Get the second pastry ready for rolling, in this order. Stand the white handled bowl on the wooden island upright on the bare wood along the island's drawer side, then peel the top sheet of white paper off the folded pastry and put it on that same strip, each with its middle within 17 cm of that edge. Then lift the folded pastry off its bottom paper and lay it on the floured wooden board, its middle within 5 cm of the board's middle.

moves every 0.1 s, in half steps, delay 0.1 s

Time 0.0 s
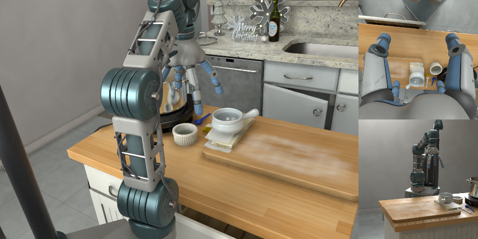C528 R498587446500600500473500596160t500407658i593500658m500593658r407500658e471559390

hold
R500494500
R500480500e501482502
R500464500e500464500
R500456500e499456498
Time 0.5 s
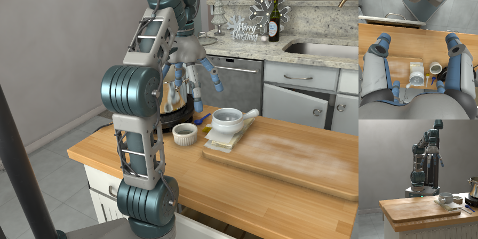C528 R498584446500600500473500596160t500407658i593500658m500593658r407500658e471558391

R500460500e499456498
R500472500e498464496
hold
hold
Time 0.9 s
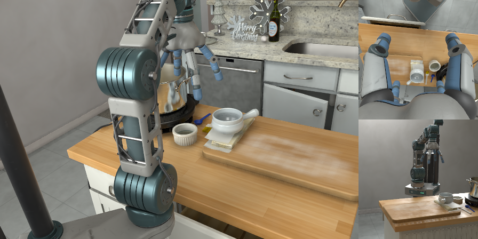C528 R498577446500600500473500596160t500407658i593500658m500593658r407500658e471549391

R500498500
hold
hold
R513514521502508499500t500503500i498500500m500498500r502500500
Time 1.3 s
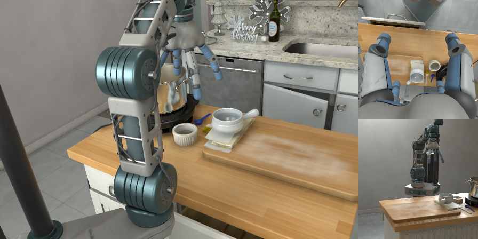C528 R498576446500600500473500596160t500407658i593500658m500593658r407500658e471548391

R528530545502516499500t500506502i491500503m500491503r509500503
R541542565504522498500t500503500i497500500m500497500r503500500
R547548576506524498500t500506502i490500503m500490503r510500503
R551552578506526499500t500499498i501500498m500501498r499500498
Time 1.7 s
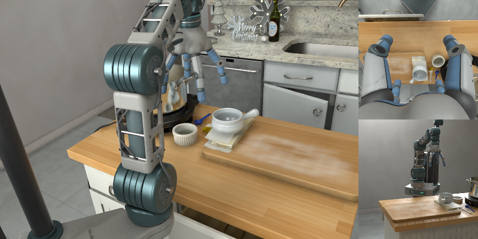C528 R504583457501600502485498599158t500411658i588500659m500588659r412500659e473549396

R551554580506528499500t500504501i493500502m500493502r507500502
R550554581506528498500t500498499i504500499m500504499r496500499
R550552581507528497500i504500499m500504499r496500499
R550554583507528497500t500497499i505500498m500505498r495500498
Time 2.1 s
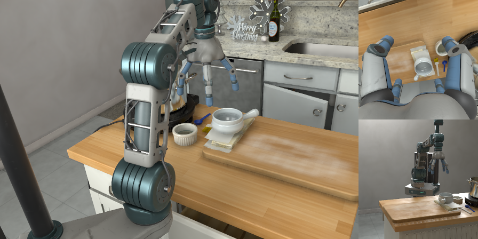C528 R515595474502600505506495600154t500413658i585500659m500585659r415500659e479552410

R551556580507528497500
R548560577507528497500
R544562573507528497500
R540560563506526498500
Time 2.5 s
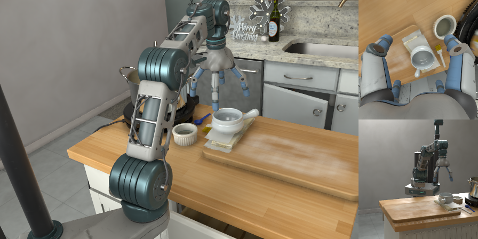C528 R525607491504600508526491596159t500411658i589500658m500589658r411500658e485559424

R533556553506522498500
R527548543506518498500
R523538534504514498500
R513522521502508499500
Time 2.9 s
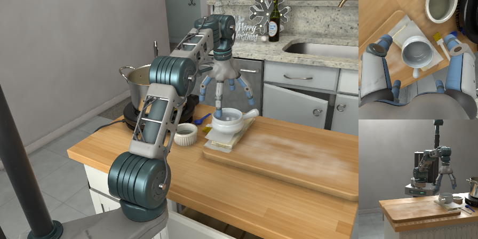C528 R532619501506599510541488591160t500411658i589500658m500589658r411500658e490568435

hold
R500498500
hold
hold
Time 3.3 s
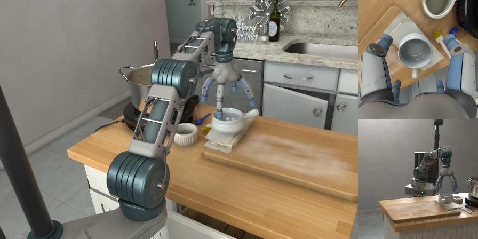C528 R533621503507599510543488590160t500411658i589500658m500589658r411500658e491571437

hold
hold
hold
R500498500
hold
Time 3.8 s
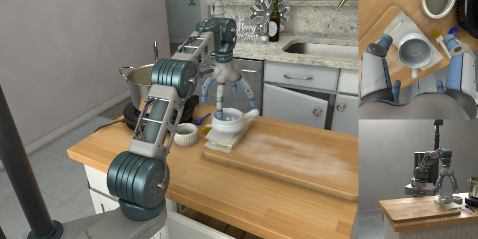C528 R533621503507599510543488590160t500411658i589500658m500589658r411500658e490571437

hold
hold
R498526496496500502500t500505500i495500500m500495500r505500500
R498554494493500505500t500503501i497500501m500497501r503500501e509502496
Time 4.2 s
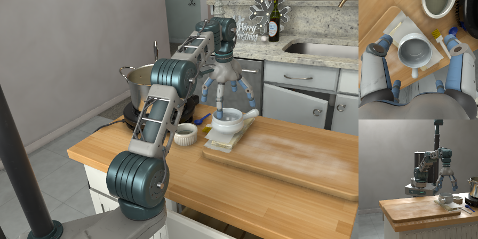C528 R533621503507599510543488590159t500411658i589500658m500589658r411500658e490571438

R498568494492500506500t500510503i484500504m500484504r516500504e513510501
R499568498492500506500t500504500i496500500m500496500r504500500e515520509
R499560498492500506500t500502499i499500499m500499499r501500499
R502550499493500505500i503500497m500503497r497500497
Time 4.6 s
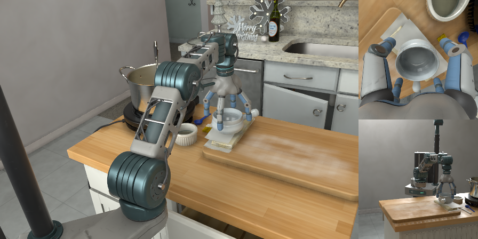C528 R533635502503600504543495590141t500419659i579500660m500579660r421500660e492573438

R500538500495500504500t500502498i500500498m500500498r500500498
R502528499497500503500t500501500i498500500m500498500r502500500
R500516500498500501500t500512502i482500503m500482503r518500503
Rt500501500i499500500m500499500r501500500
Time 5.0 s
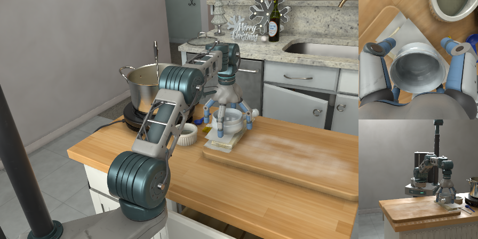C528 R533643502500600500543500590142t500419658i580500658m500580658r420500658e495577441

Rt500507501i490500501m500490501r510500501
Rt500495499i507500498m500507498r493500498
Rt500503499i499500498m500499498r501500498
Rt500509499i493500499m500493499r507500499
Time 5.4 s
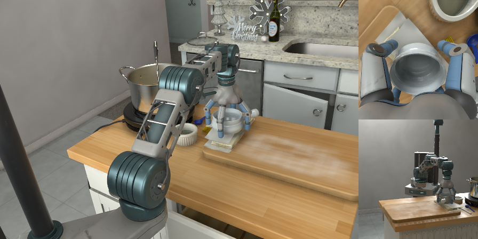C528 R533643502500600500543500590132t500424658i574500659m500574659r426500659e494577441

Rt500510499
Rt500511500i488500500m500488500r512500500
Rt500512500i489500500m500489500r511500500
Rt500499500i489500500m500489500r499500500
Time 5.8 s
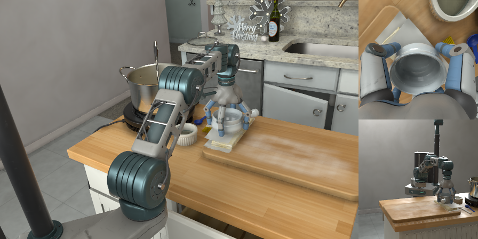C528 R533643502500600500543500590113t500433657i566500658m500566658r433500658e494577441

Rt500504500i493500500m500493500r507500500
Rt500514500i480500499m500479499r522500499
Rt500525498i467500495m500467495r537500495
Rt500526497i463500494m500463494r539500494
R500496500
R499480498
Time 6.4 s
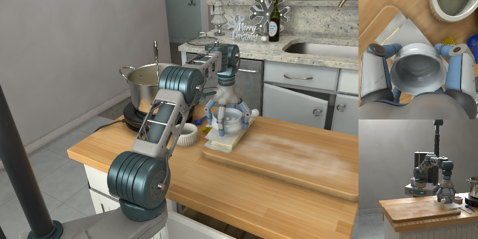C528 R533643502500600500543500590109t500436657i563500658m500564658r435500658e494577441

R497460497m500463493
R488446492
R481444486
R485462489
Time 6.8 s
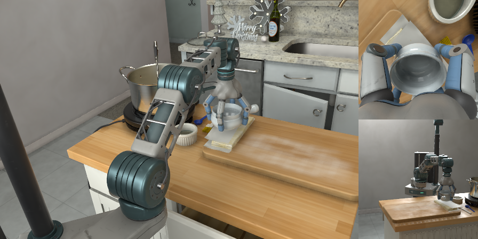C528 R532636502500600500543500590109t500436657i563500658m500564658r435500658e493576440

hold
hold
hold
hold
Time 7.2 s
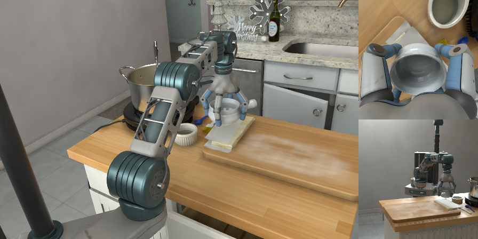C528 R530632501500600500543500590109t500436657i563500658m500564658r435500658e492573439

hold
hold
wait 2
R479500487500510500500
R459502474500520500500
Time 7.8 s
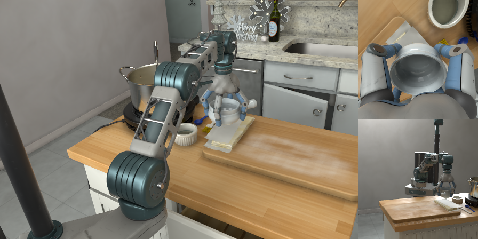C528 R530632500500600500543500590109t500436657i563500658m500564658r435500658e492573439

R440498460502528499500
R430498454500534500500
R422500450500536500500
R422502450500536500500
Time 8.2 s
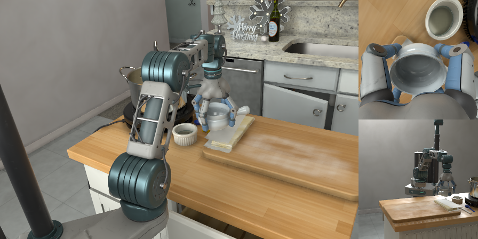C528 R518633493500600500560500580109t500436657i563500658m500564658r435500658e485562429

R422502450498536501500
R424502450498536501500
R423506452498536501500
R425510451501536502500
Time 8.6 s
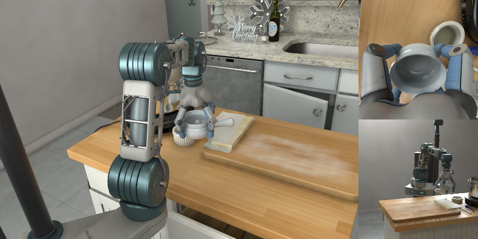C528 R502634483501600500580499561109t500436657i563500658m500564658r435500658e475553417

R426514453501536502500
R430520454498536501500
R437528459498532501500
R449538467498526501500
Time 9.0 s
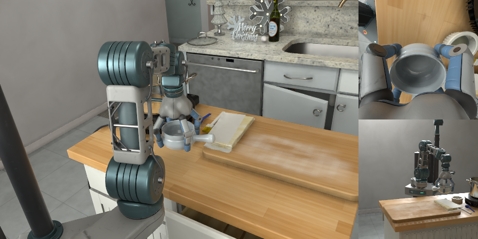C528 R486638472500600501593499537109t500436657i563500658m500564658r435500658e467549407

R460544473498514501500m499463493
R470548480m499463493
R479544487500500500500m499463493
R487536490m499463493
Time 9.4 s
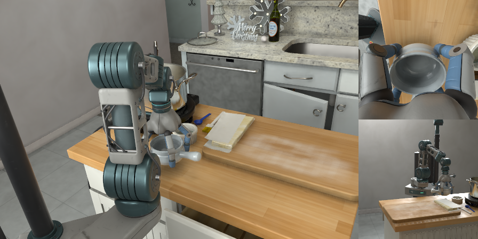C528 R477647467500600500597500525109t500436657i563500658m500564658r435500658e463549404

R492526492m499463493
R494518496m499463493
R497508497m499463493
Rm498463494
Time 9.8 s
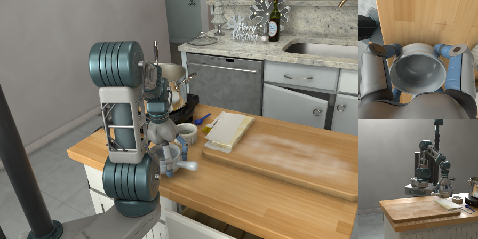C528 R475654465500600500597500525109t500436657i563500658m500564658r435500658e463549406

Ri464501494m498463494r537501494
Ri464501494m498463494r537501494
R499504498t500519498i470501496m499470496r531501496
Rt500514500i483501501m499476498r518501501
Rt500503503i512500503m499494504r489500503
Rt500484504i534500497m500511504r464500495
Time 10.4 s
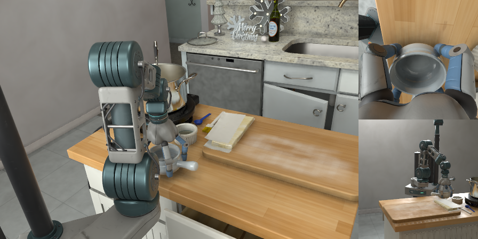C528 R475654465501600500597499525109t500436657i564500658m500564658r435500658e463549406

Rt500472500i553500484m500527500r448500484
R500502500i546500482m500526498r455500482
Ri532500483m500520496r470500484
Rt500495498i516500489m500510497r485500490
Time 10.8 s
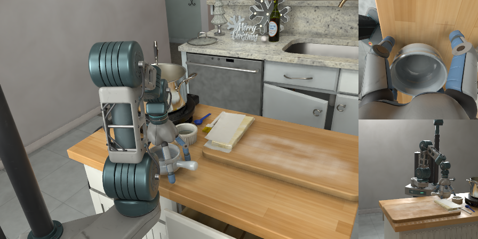C528 R474654465500600500597500525153t500411659i607500650m500584660r392500649e463549406

Ri509500493r492500494
R500494500t500505500m500495500
R500466500t500512500m500488500
R500434500t500512500m500488500r499500499
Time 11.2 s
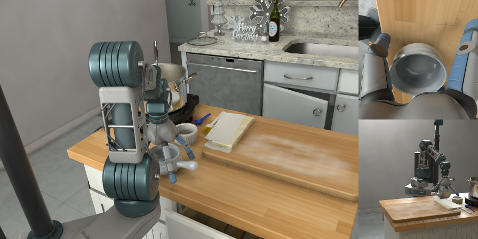C528 R474654465500600500597500525160t500408658i624500639m500592658r377500639e463549406

R503412501t500511499m500489499
R511408506500498500500t500511500m500489500
R540436522t500512500m500489500
R569470540498496501500t500512500m500488500
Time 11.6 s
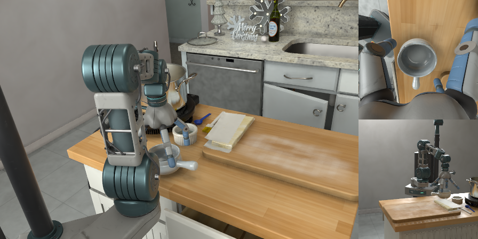C528 R475637466500600501597499526135t500423657i624500638m500577658r376500638e462548398

R587492552t500511500m500489500
R590500553500498500500t500512500m500489500
R589502551500498500500t500512500m500489500
R590504553t500512500m500488500
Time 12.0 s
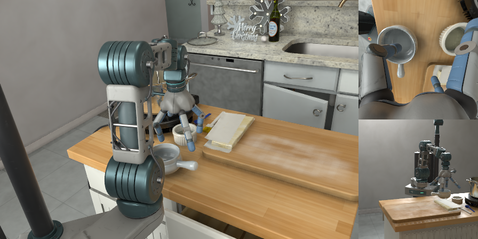C528 R492633475500600500596501528108t500437658i624500638m500564658r376500638e469550410

R590506553501496497500t500512500m500488500
R590506553t500512500m500488500
R586508550502498499500t500512500m500488500
R584512549502498499500t500512500m500488500
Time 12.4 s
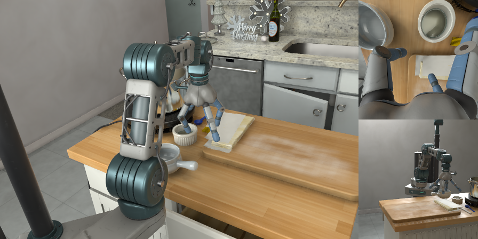C528 R511634487500600499595500530080t500452658i624500638m500551658r376500638e479557424

R575516544t500512500m500487500
R564518538502498499500t500513500m500487500
R553516534502498499500t500512500m500487500
R544514527t500506500m500487500
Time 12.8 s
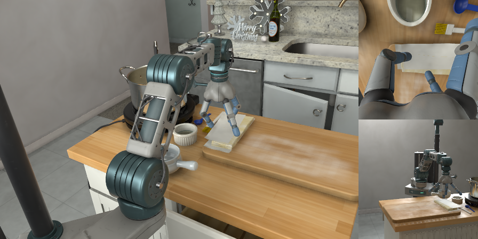C528 R527637496499600499595501532051t500467658i624500638m500537658r376500638e490568435

R524508516t500505500m500494500
Rt500502499m500498499
R500498500t500505498i499500501m500495497r501500501
Rt500501500i499500500m500498500r500500499
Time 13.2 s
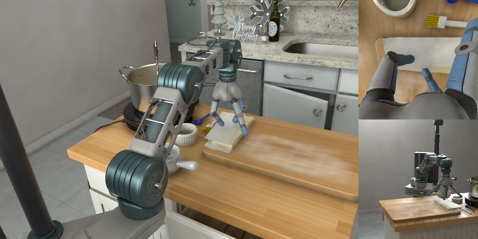C528 R533639500500600500595501532033t500475658i624500638m500527658r376500638e494575440

R500502500i499500500r500500499
R500514500t500498501i501500499m500500501r499500499
R502526499i501500499
R503526497r500500501
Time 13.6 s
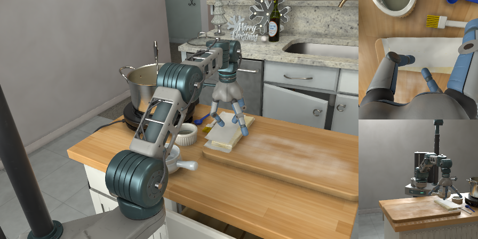C528 R533640500500600500595500532030t500476657i623500638m500525658r376500638e494575439

R503520497
R501518497
R502516499
hold
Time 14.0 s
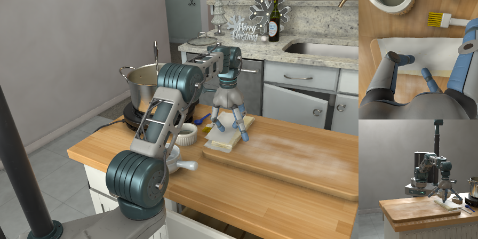C528 R533645500500600500595500532031t500475658i624500638m500525657r376500638e494575439

hold
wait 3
R500504500
Rt500501500
R500504500
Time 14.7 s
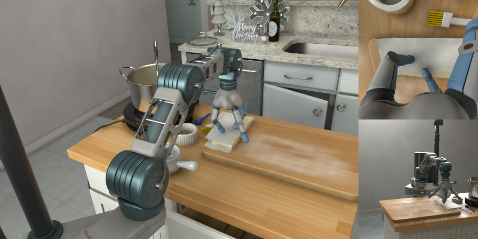C528 R533646499500600500595500532030t500475657i624500638m500525657r376500638e494575439

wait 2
Rt500505500m500496500
hold
Rt500505500m500496500
Rt500506500m500495500
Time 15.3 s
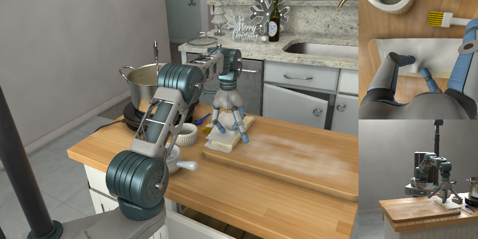C528 R533646499500600500595500532026t500478658i624500638m500523657r376500638e494575439

Rt500506500m500495500
Rt500507500m500494500
Rt500507499m500494499
Rt500502499m500493499
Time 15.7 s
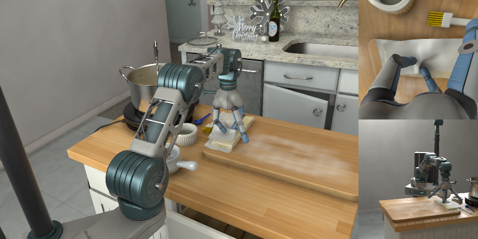C528 R533646499500600500595500532019t500483659i624500638m500521658r376500638e494575439

Rm500492499
Rt500505497i500500501m500494497
Rt500511495i498500502m500488493r502500502
Rt500516493i494500505m500482489r506500505
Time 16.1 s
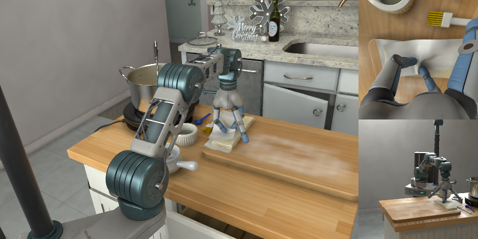C528 R534646499500600500595500532015t500483658i624500638m500517659r376500638e494575439

Rt500515493i493500506m500480489r507500506
R498492496i493500505m500482490r507500506
R499480492t500510495i493500505m500483491r507500505
R502466488i493500505r507500505
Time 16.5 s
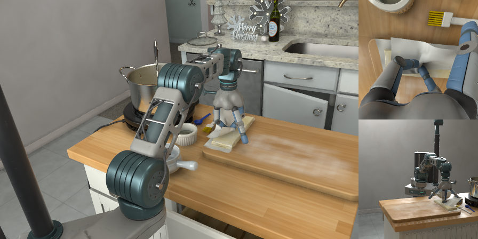C528 R533646499500600500595500532001t500492655i618500643m500512655r382500644e494575439

R503458486i493500505m500487493r507500505
R503456486i493500505r507500505
R501460487i493500505r507500505
R501476491i493500504
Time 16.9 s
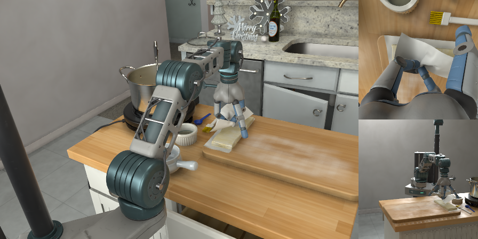C528 R534638497500600500595500532000t500493655i610500649m500511655r390500649e494572437

Ri492500504r502500501
Ri493500504r498500499
Ri494500503
Rr500500499
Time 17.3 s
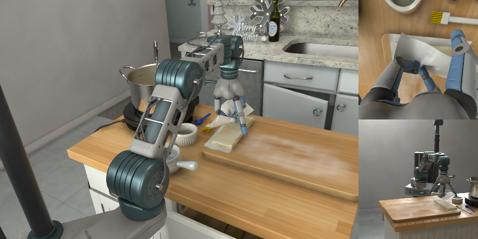C528 R534635495500600500595500532000t500493655i602500654m500511655r394500652e493571436

Rr499500499
R498500496500498500500
R500500478500490500500r504500502
R504500457500482500500r505500503
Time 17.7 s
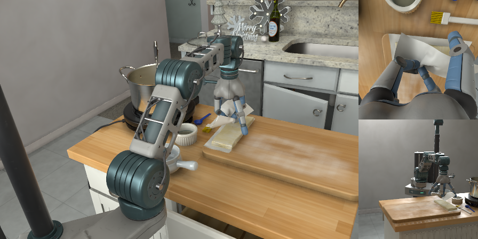C528 R534635495500600500595500532000t500493655i598500656m500511655r393500651e493570436

R507498439500474500500
R507498425500468500500r504500502
R507500419500466500500
R507500419500466500500
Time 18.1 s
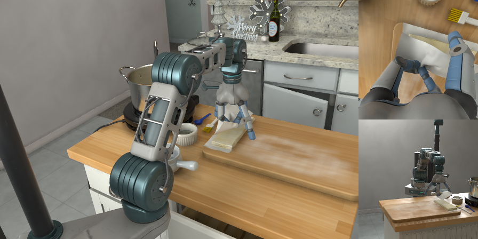C528 R535635483500600500587500549000t500493655i598500656m500511655r398500654e492563425

R507502419498464501500r502500501
R506504422498464501500r503500501
R507508425500466500500
R506512428500466500500
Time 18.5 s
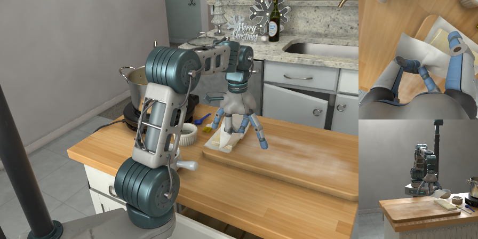C528 R536635466500600500571500570000t500493655i598500656m500511655r400500655e491556411

R505516430498466501500
R506520432498466501500
R506522432498464501500
R506520432500464500500
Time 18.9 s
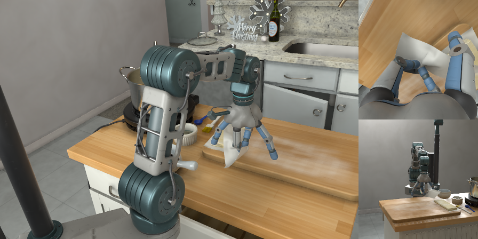C528 R538639451500600500551500586000t500493655i598500656m500511655r402500656e490553401

R504520433500466500500
R505522435500466500500
R504526444498468501500
R504528453498474501500
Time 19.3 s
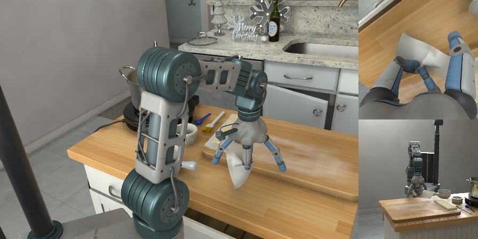C528 R539644437500600501526499597000t500493655i598500656m500511655r402500656e490551391

R503534460500482500500
R504540464500488500500
R503538471500492500500
R502532480500496500500
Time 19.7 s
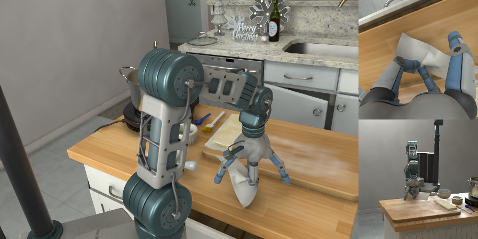C528 R540651427500600500511500599000t500493655i598500656m500511655r402500656e491551387

R501524487500496500500
R501518491
hold
hold
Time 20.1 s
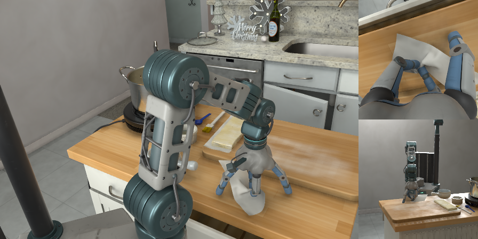C528 R540657424500600500508500600000t500493655i598500656m500511655r402500656e493551386

hold
hold
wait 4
Rt500502498i505500497m500493495r494500497
Rt500491501i515500491m500504500r483500490
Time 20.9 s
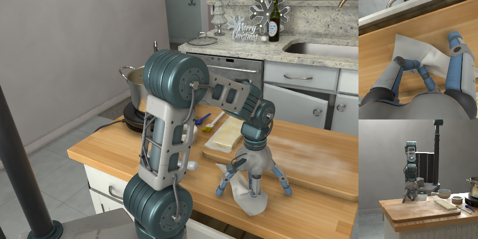C528 R540657424500600500508500600000t500493655i598500656m500511655r402500656e493551386

Rt500483502i520500487m500513502r481500488
R500502500t500482503i520500487m500516503
Rt500484502i514500490m500513503r488500491
Rt500488502i509500493m500508502
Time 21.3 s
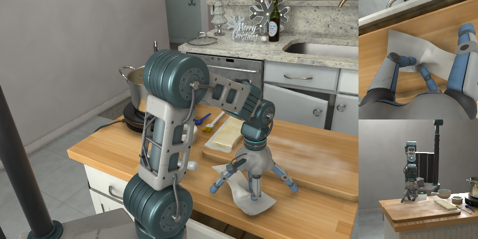C528 R540657424500600500508500600022t500479656i618500643m500520656r385500645e493551386

Rt500490502m500507502r494500496
R500500500m500504502r496500496
R500478500t500501500i499500500m500497499r499500499
R501452506t500508498i497500503m500490496r504500503
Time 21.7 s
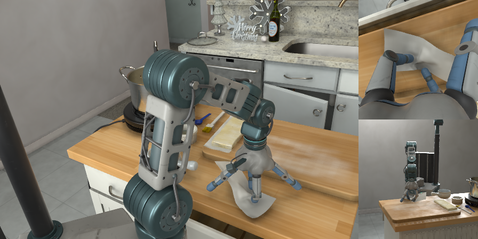C528 R540656424500600500508500600036t500470657i624500638m500525657r377500639e493551386

R498434531500496500500t500514495i493500506m500483492r507500506
R497432560500490500500i493500505r507500505
R497452586500488500500t500496502i503500497m500509503r496500496
R499476600500488500500m500514506
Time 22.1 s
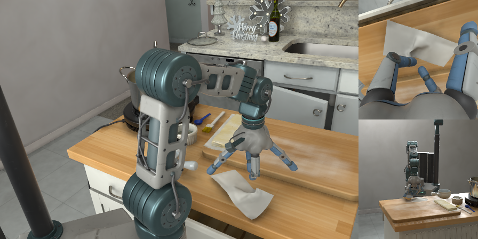C528 R540643433500600500503500600009t500483653i617500644m500510651r383500644e490550387

R498490607500488500500r494500495
R496494608500488500500
R498496607500488500500
R498496607502488499500r499500499
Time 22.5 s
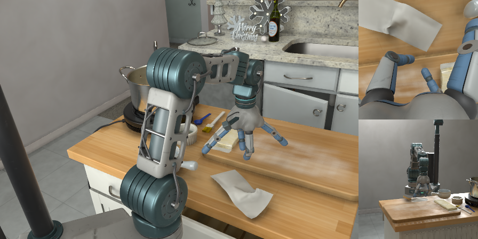C528 R539640455500600500495500600031t500474657i624500638m500525657r377500639e493554401

R498498607502488499500
R497496606502488499500
R497498606501488497500
R498502603501488497500
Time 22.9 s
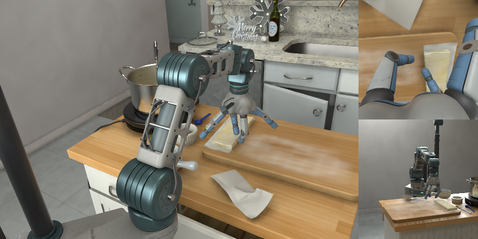C528 R538640478500600500486500599032t500474657i624500638m500525657r376500638e497562419

R498506592502490499500
R498508581502490499500
R499510570504492498500
R498510557504494498500
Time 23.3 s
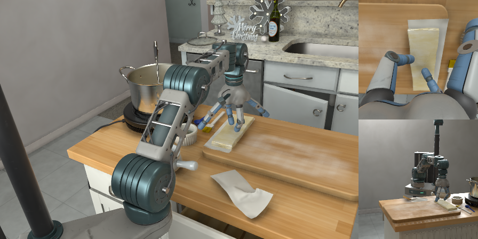C528 R538641497500600500478500598032t500474657i624500638m500525657r376500638e498575435

R501506532
hold
R503498501500500500500
hold
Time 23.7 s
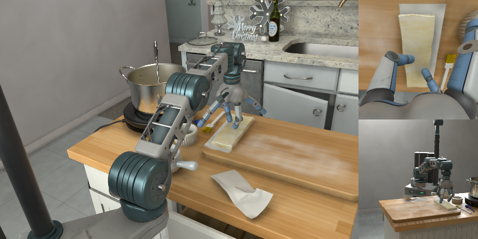C528 R537642503500600501476499597032t500474657i624500638m500525657r376500638e498583442

hold
hold
Rt500492503i497500503m500508503r503500503
Rt500474506i488500510m500529507r512500510
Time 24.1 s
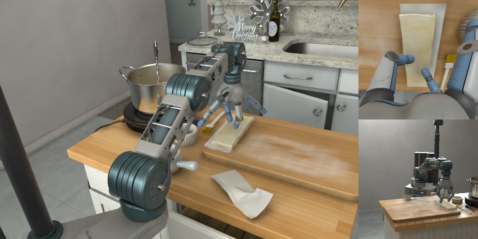C528 R538642503500600501476499597032t500474657i624500638m500525657r376500638e498583443

Rt500458506i477500516m500548505r523500516
Rt500451501i474500516m500552500r527500517
Rt500459496i479500512m500546494r521500512
Rt500472494
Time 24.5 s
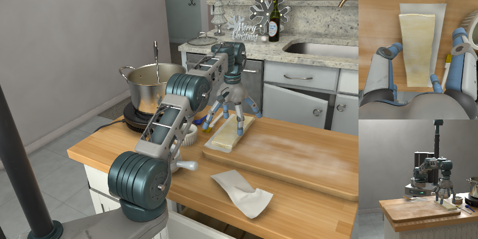C528 R538642503500600501476499597125t500428663i602500653m500572663r398500653e498583443

Rt500485495
hold
R500502500t500502499i494500500m500497499r506500500
R500518500t500512500i487500500m500489500r513500500
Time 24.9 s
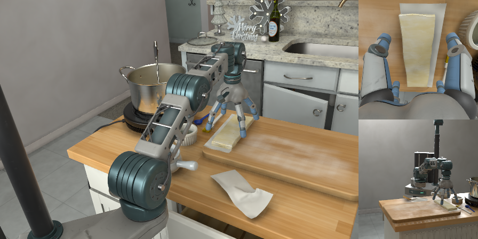C528 R538642503500600501476499597160t500407657i594500658m500593658r406500657e498583443

R501534502t500512500m500488500
R503536503t500511500i489500500m500489500r512500500
R503530503t500502500i497500501m500496501r504500501
R503516501t500509501i486500502m500486502r515500502
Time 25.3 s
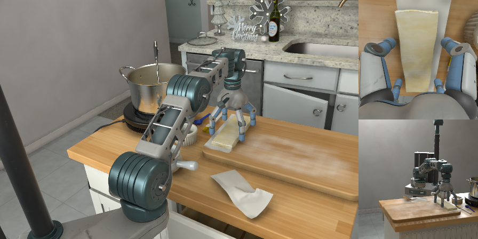C528 R538649504500600500476500597140t500421658i580500658m500580658r420500658e499584443

Rt500502500i498500500m500498500r503500500
R499500498t500509501i487500501m500487501r514500501
R499500498498502501500t500499500i503500499m500503499r498500499
R500500500t500497499i503500498m500504498r495500498
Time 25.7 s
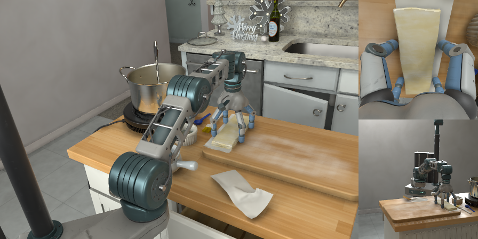C528 R538650504500600500476500597126t500427658i573500659m500572659r429500659e499585443

R501500502500500500500i506500498m500507498r492500499
Rr495500499
hold
Rt500505500i495500500m500495500r504500500
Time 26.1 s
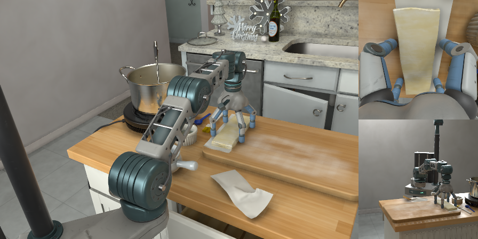C528 R538650504500600500477500597136t500422657i577500657m500577657r423500658e499585443

Rt500512500i488500500m500488500r512500500
Rt500513500i488500500m500488500
Rt500512500i488500500m500488500r512500500
Rt500512500i488500500m500488500r511500500
Rt500512500i488500500m500488500r512500500
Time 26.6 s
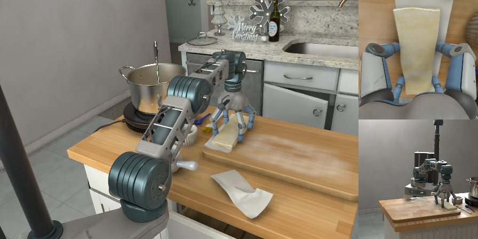C528 R538650504500600500477500597113t500434657i566500657m500566657r433500658e499585443

Rt500512500i488500500m500488500r512500500
Rt500512500i488500500m500488500r512500500
Rt500512500i488500500m500488500r512500500
Rt500499500i488500500m500488500r512500500
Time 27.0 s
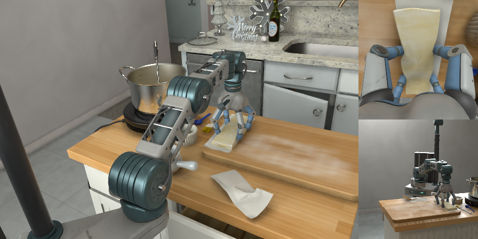C528 R538650504500600500477500597092t500445658i557500658m500557658r442500658e499585443

Rt500497500i488500500m500488500r502500500
Rt500504499i496500499m500496499r504500499
Rt500514498i489500497m500489497r512500497
Rt500519497i482500495m500482495r522500496
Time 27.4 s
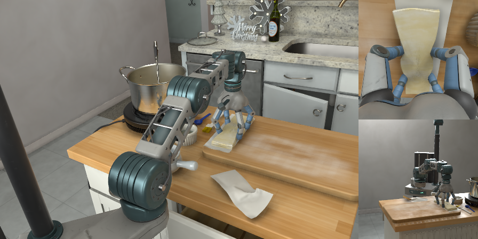C528 R538650504500600500476500597086t500445658i550500658m500550658r444500658e499585443

Rt500517497i479500495m500479495r523500496
R500486500t500515497i480500495m500480495r521500496
R499470498t500514497i482500495m500482495r519500495
R499454498502500499500t500513497i483500495m500483495r518500495
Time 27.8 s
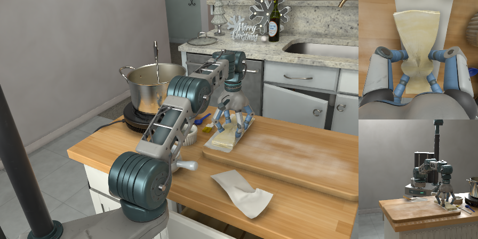C528 R538649504500600500477500597063t500459656i541500656m500541656r456500657e499585443

R499446498504500498500t500512497i484500496m500484496r517500495
R498460501t500512497i484500496m500484496r516500496
R498484501
Rt500509498i489500497m500489497r512500497
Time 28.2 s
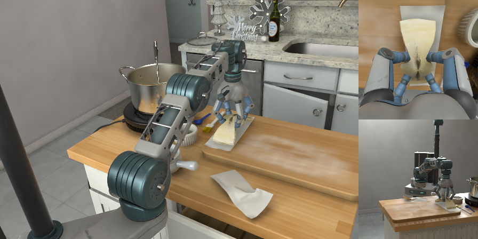C528 R538640504501600502477499597051t500465655i536500655m500535655r462500656e498584443

R501498497500500500500t500506500i493500499m500493499r508500499
Rt500503501i496500500m500496500r504500500
Rt500502500i497500500m500498500r503500500
Ri497500500m500498500r503500500
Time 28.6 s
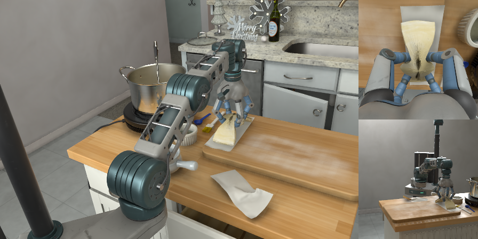C528 R538640504501600502476499597051t500465657i536500656m500535656r462500657e498584443

Rt500503499i497500499r503500499
R501488497502500499500t500502500i498500500m500498500r502500500
R503466497505500496500i499500500m500498500r501500500e488474492
R514446487508500492500m500499500e487462484
R531440471509500492500e496460471
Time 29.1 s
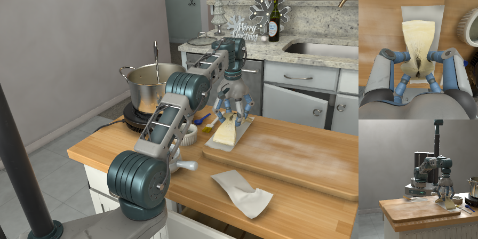C528 R539637504502600503476497597056t500463658i539500658m500538658r459500658e498581442

R554454453508500492500r502500499e512468462
R571476442504500494500e527480460
R577492437500500496500
R579498434500500496500i498500499
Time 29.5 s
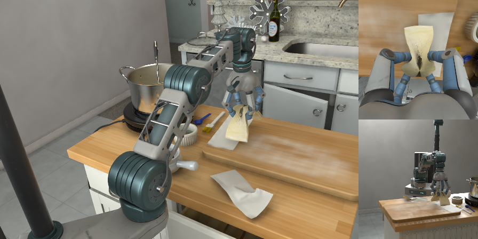C528 R549628495507599508476494597056t500464658i539500658m500539658r459500658e500575435

R579502434
R574504438501500497500
R566516446t500502500
R550536459497500499500
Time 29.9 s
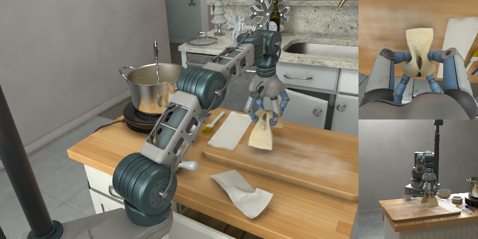C528 R566629482509599509476494597056t500464658i540500658m500539658r459500658e508575427

R534550473496502502500i498500500
R520554485497500503500
R513552490497500503500
R508548494497500503500
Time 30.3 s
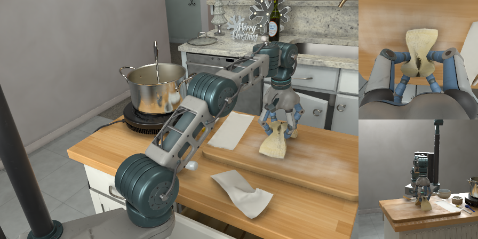C528 R574638475508599507476495597056t500464658i540500658m500539658r459500658e514579425

R506542498497500503500
R506534498
R506524498498500501500
Rt500502499
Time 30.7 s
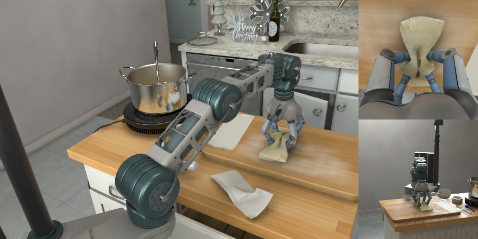C528 R575647474506600505476497597056t500464658i540500658m500539658r459500658e516583425

R500502500
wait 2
R500500500t500498500i501500500m500501500r499500500
R500498500t500481503i517500503m500517503r484500503
R500496500t500462501i537500501m500537501r465500501
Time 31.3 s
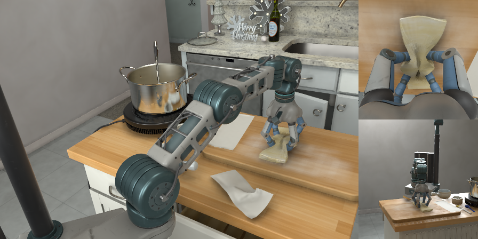C528 R576648474506600504476497597057t500464658i539500658m500539658r459500658e516584426

R500496500t500456499i543500499m500543499r460500499
R500496500t500468497i538500496r469500497
R500494500i519500497
Ri506500499
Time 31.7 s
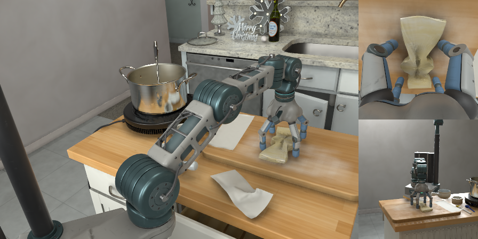C528 R576647474506600504476497597139t500420659i578500659m500578659r422500659e516584426

R500494500
R500476500r499500500
R497456499
R491442493
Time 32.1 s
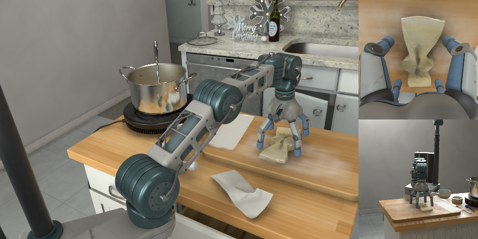C528 R576645474506600504476497597150t500416658i585500658m500584658r416500657e516584426

R484436487
R480438483499500503500
R476448480
R477458482
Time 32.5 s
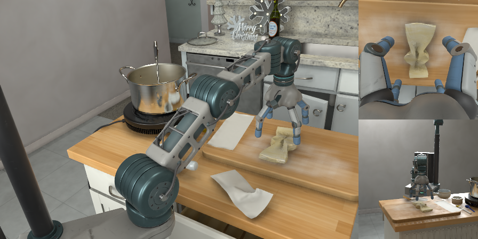C528 R573632472505600504476497597150t500415657i585500658m500584658r415500657e514580425

R480464484e475468493
R488478492e483484501
R495494498
hold
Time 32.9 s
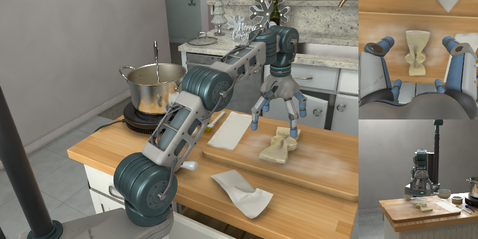C528 R569624469505600504476497597150t500415657i585500658m500584658r415500657e510573423

hold
hold
hold
hold
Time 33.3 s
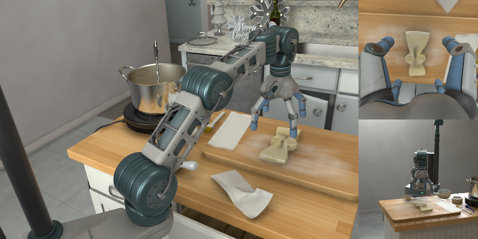C528 R569624469505600504476497597150t500415657i585500658m500584658r415500657e510573423

R500500500
hold
hold
hold
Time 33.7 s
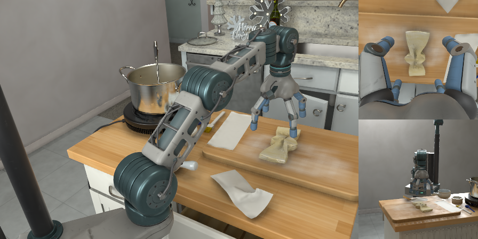C528 R569624469505600504476497597150t500415657i585500658m500584658r415500657e510573423

hold
hold
hold
hold
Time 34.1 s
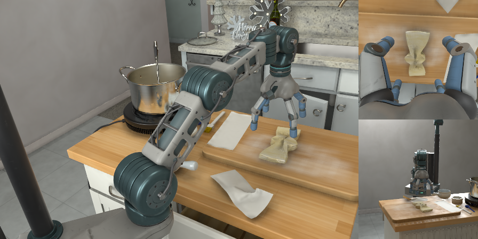C528 R569624469505600504476497597150t500415657i585500658m500584658r415500657e510573423

done
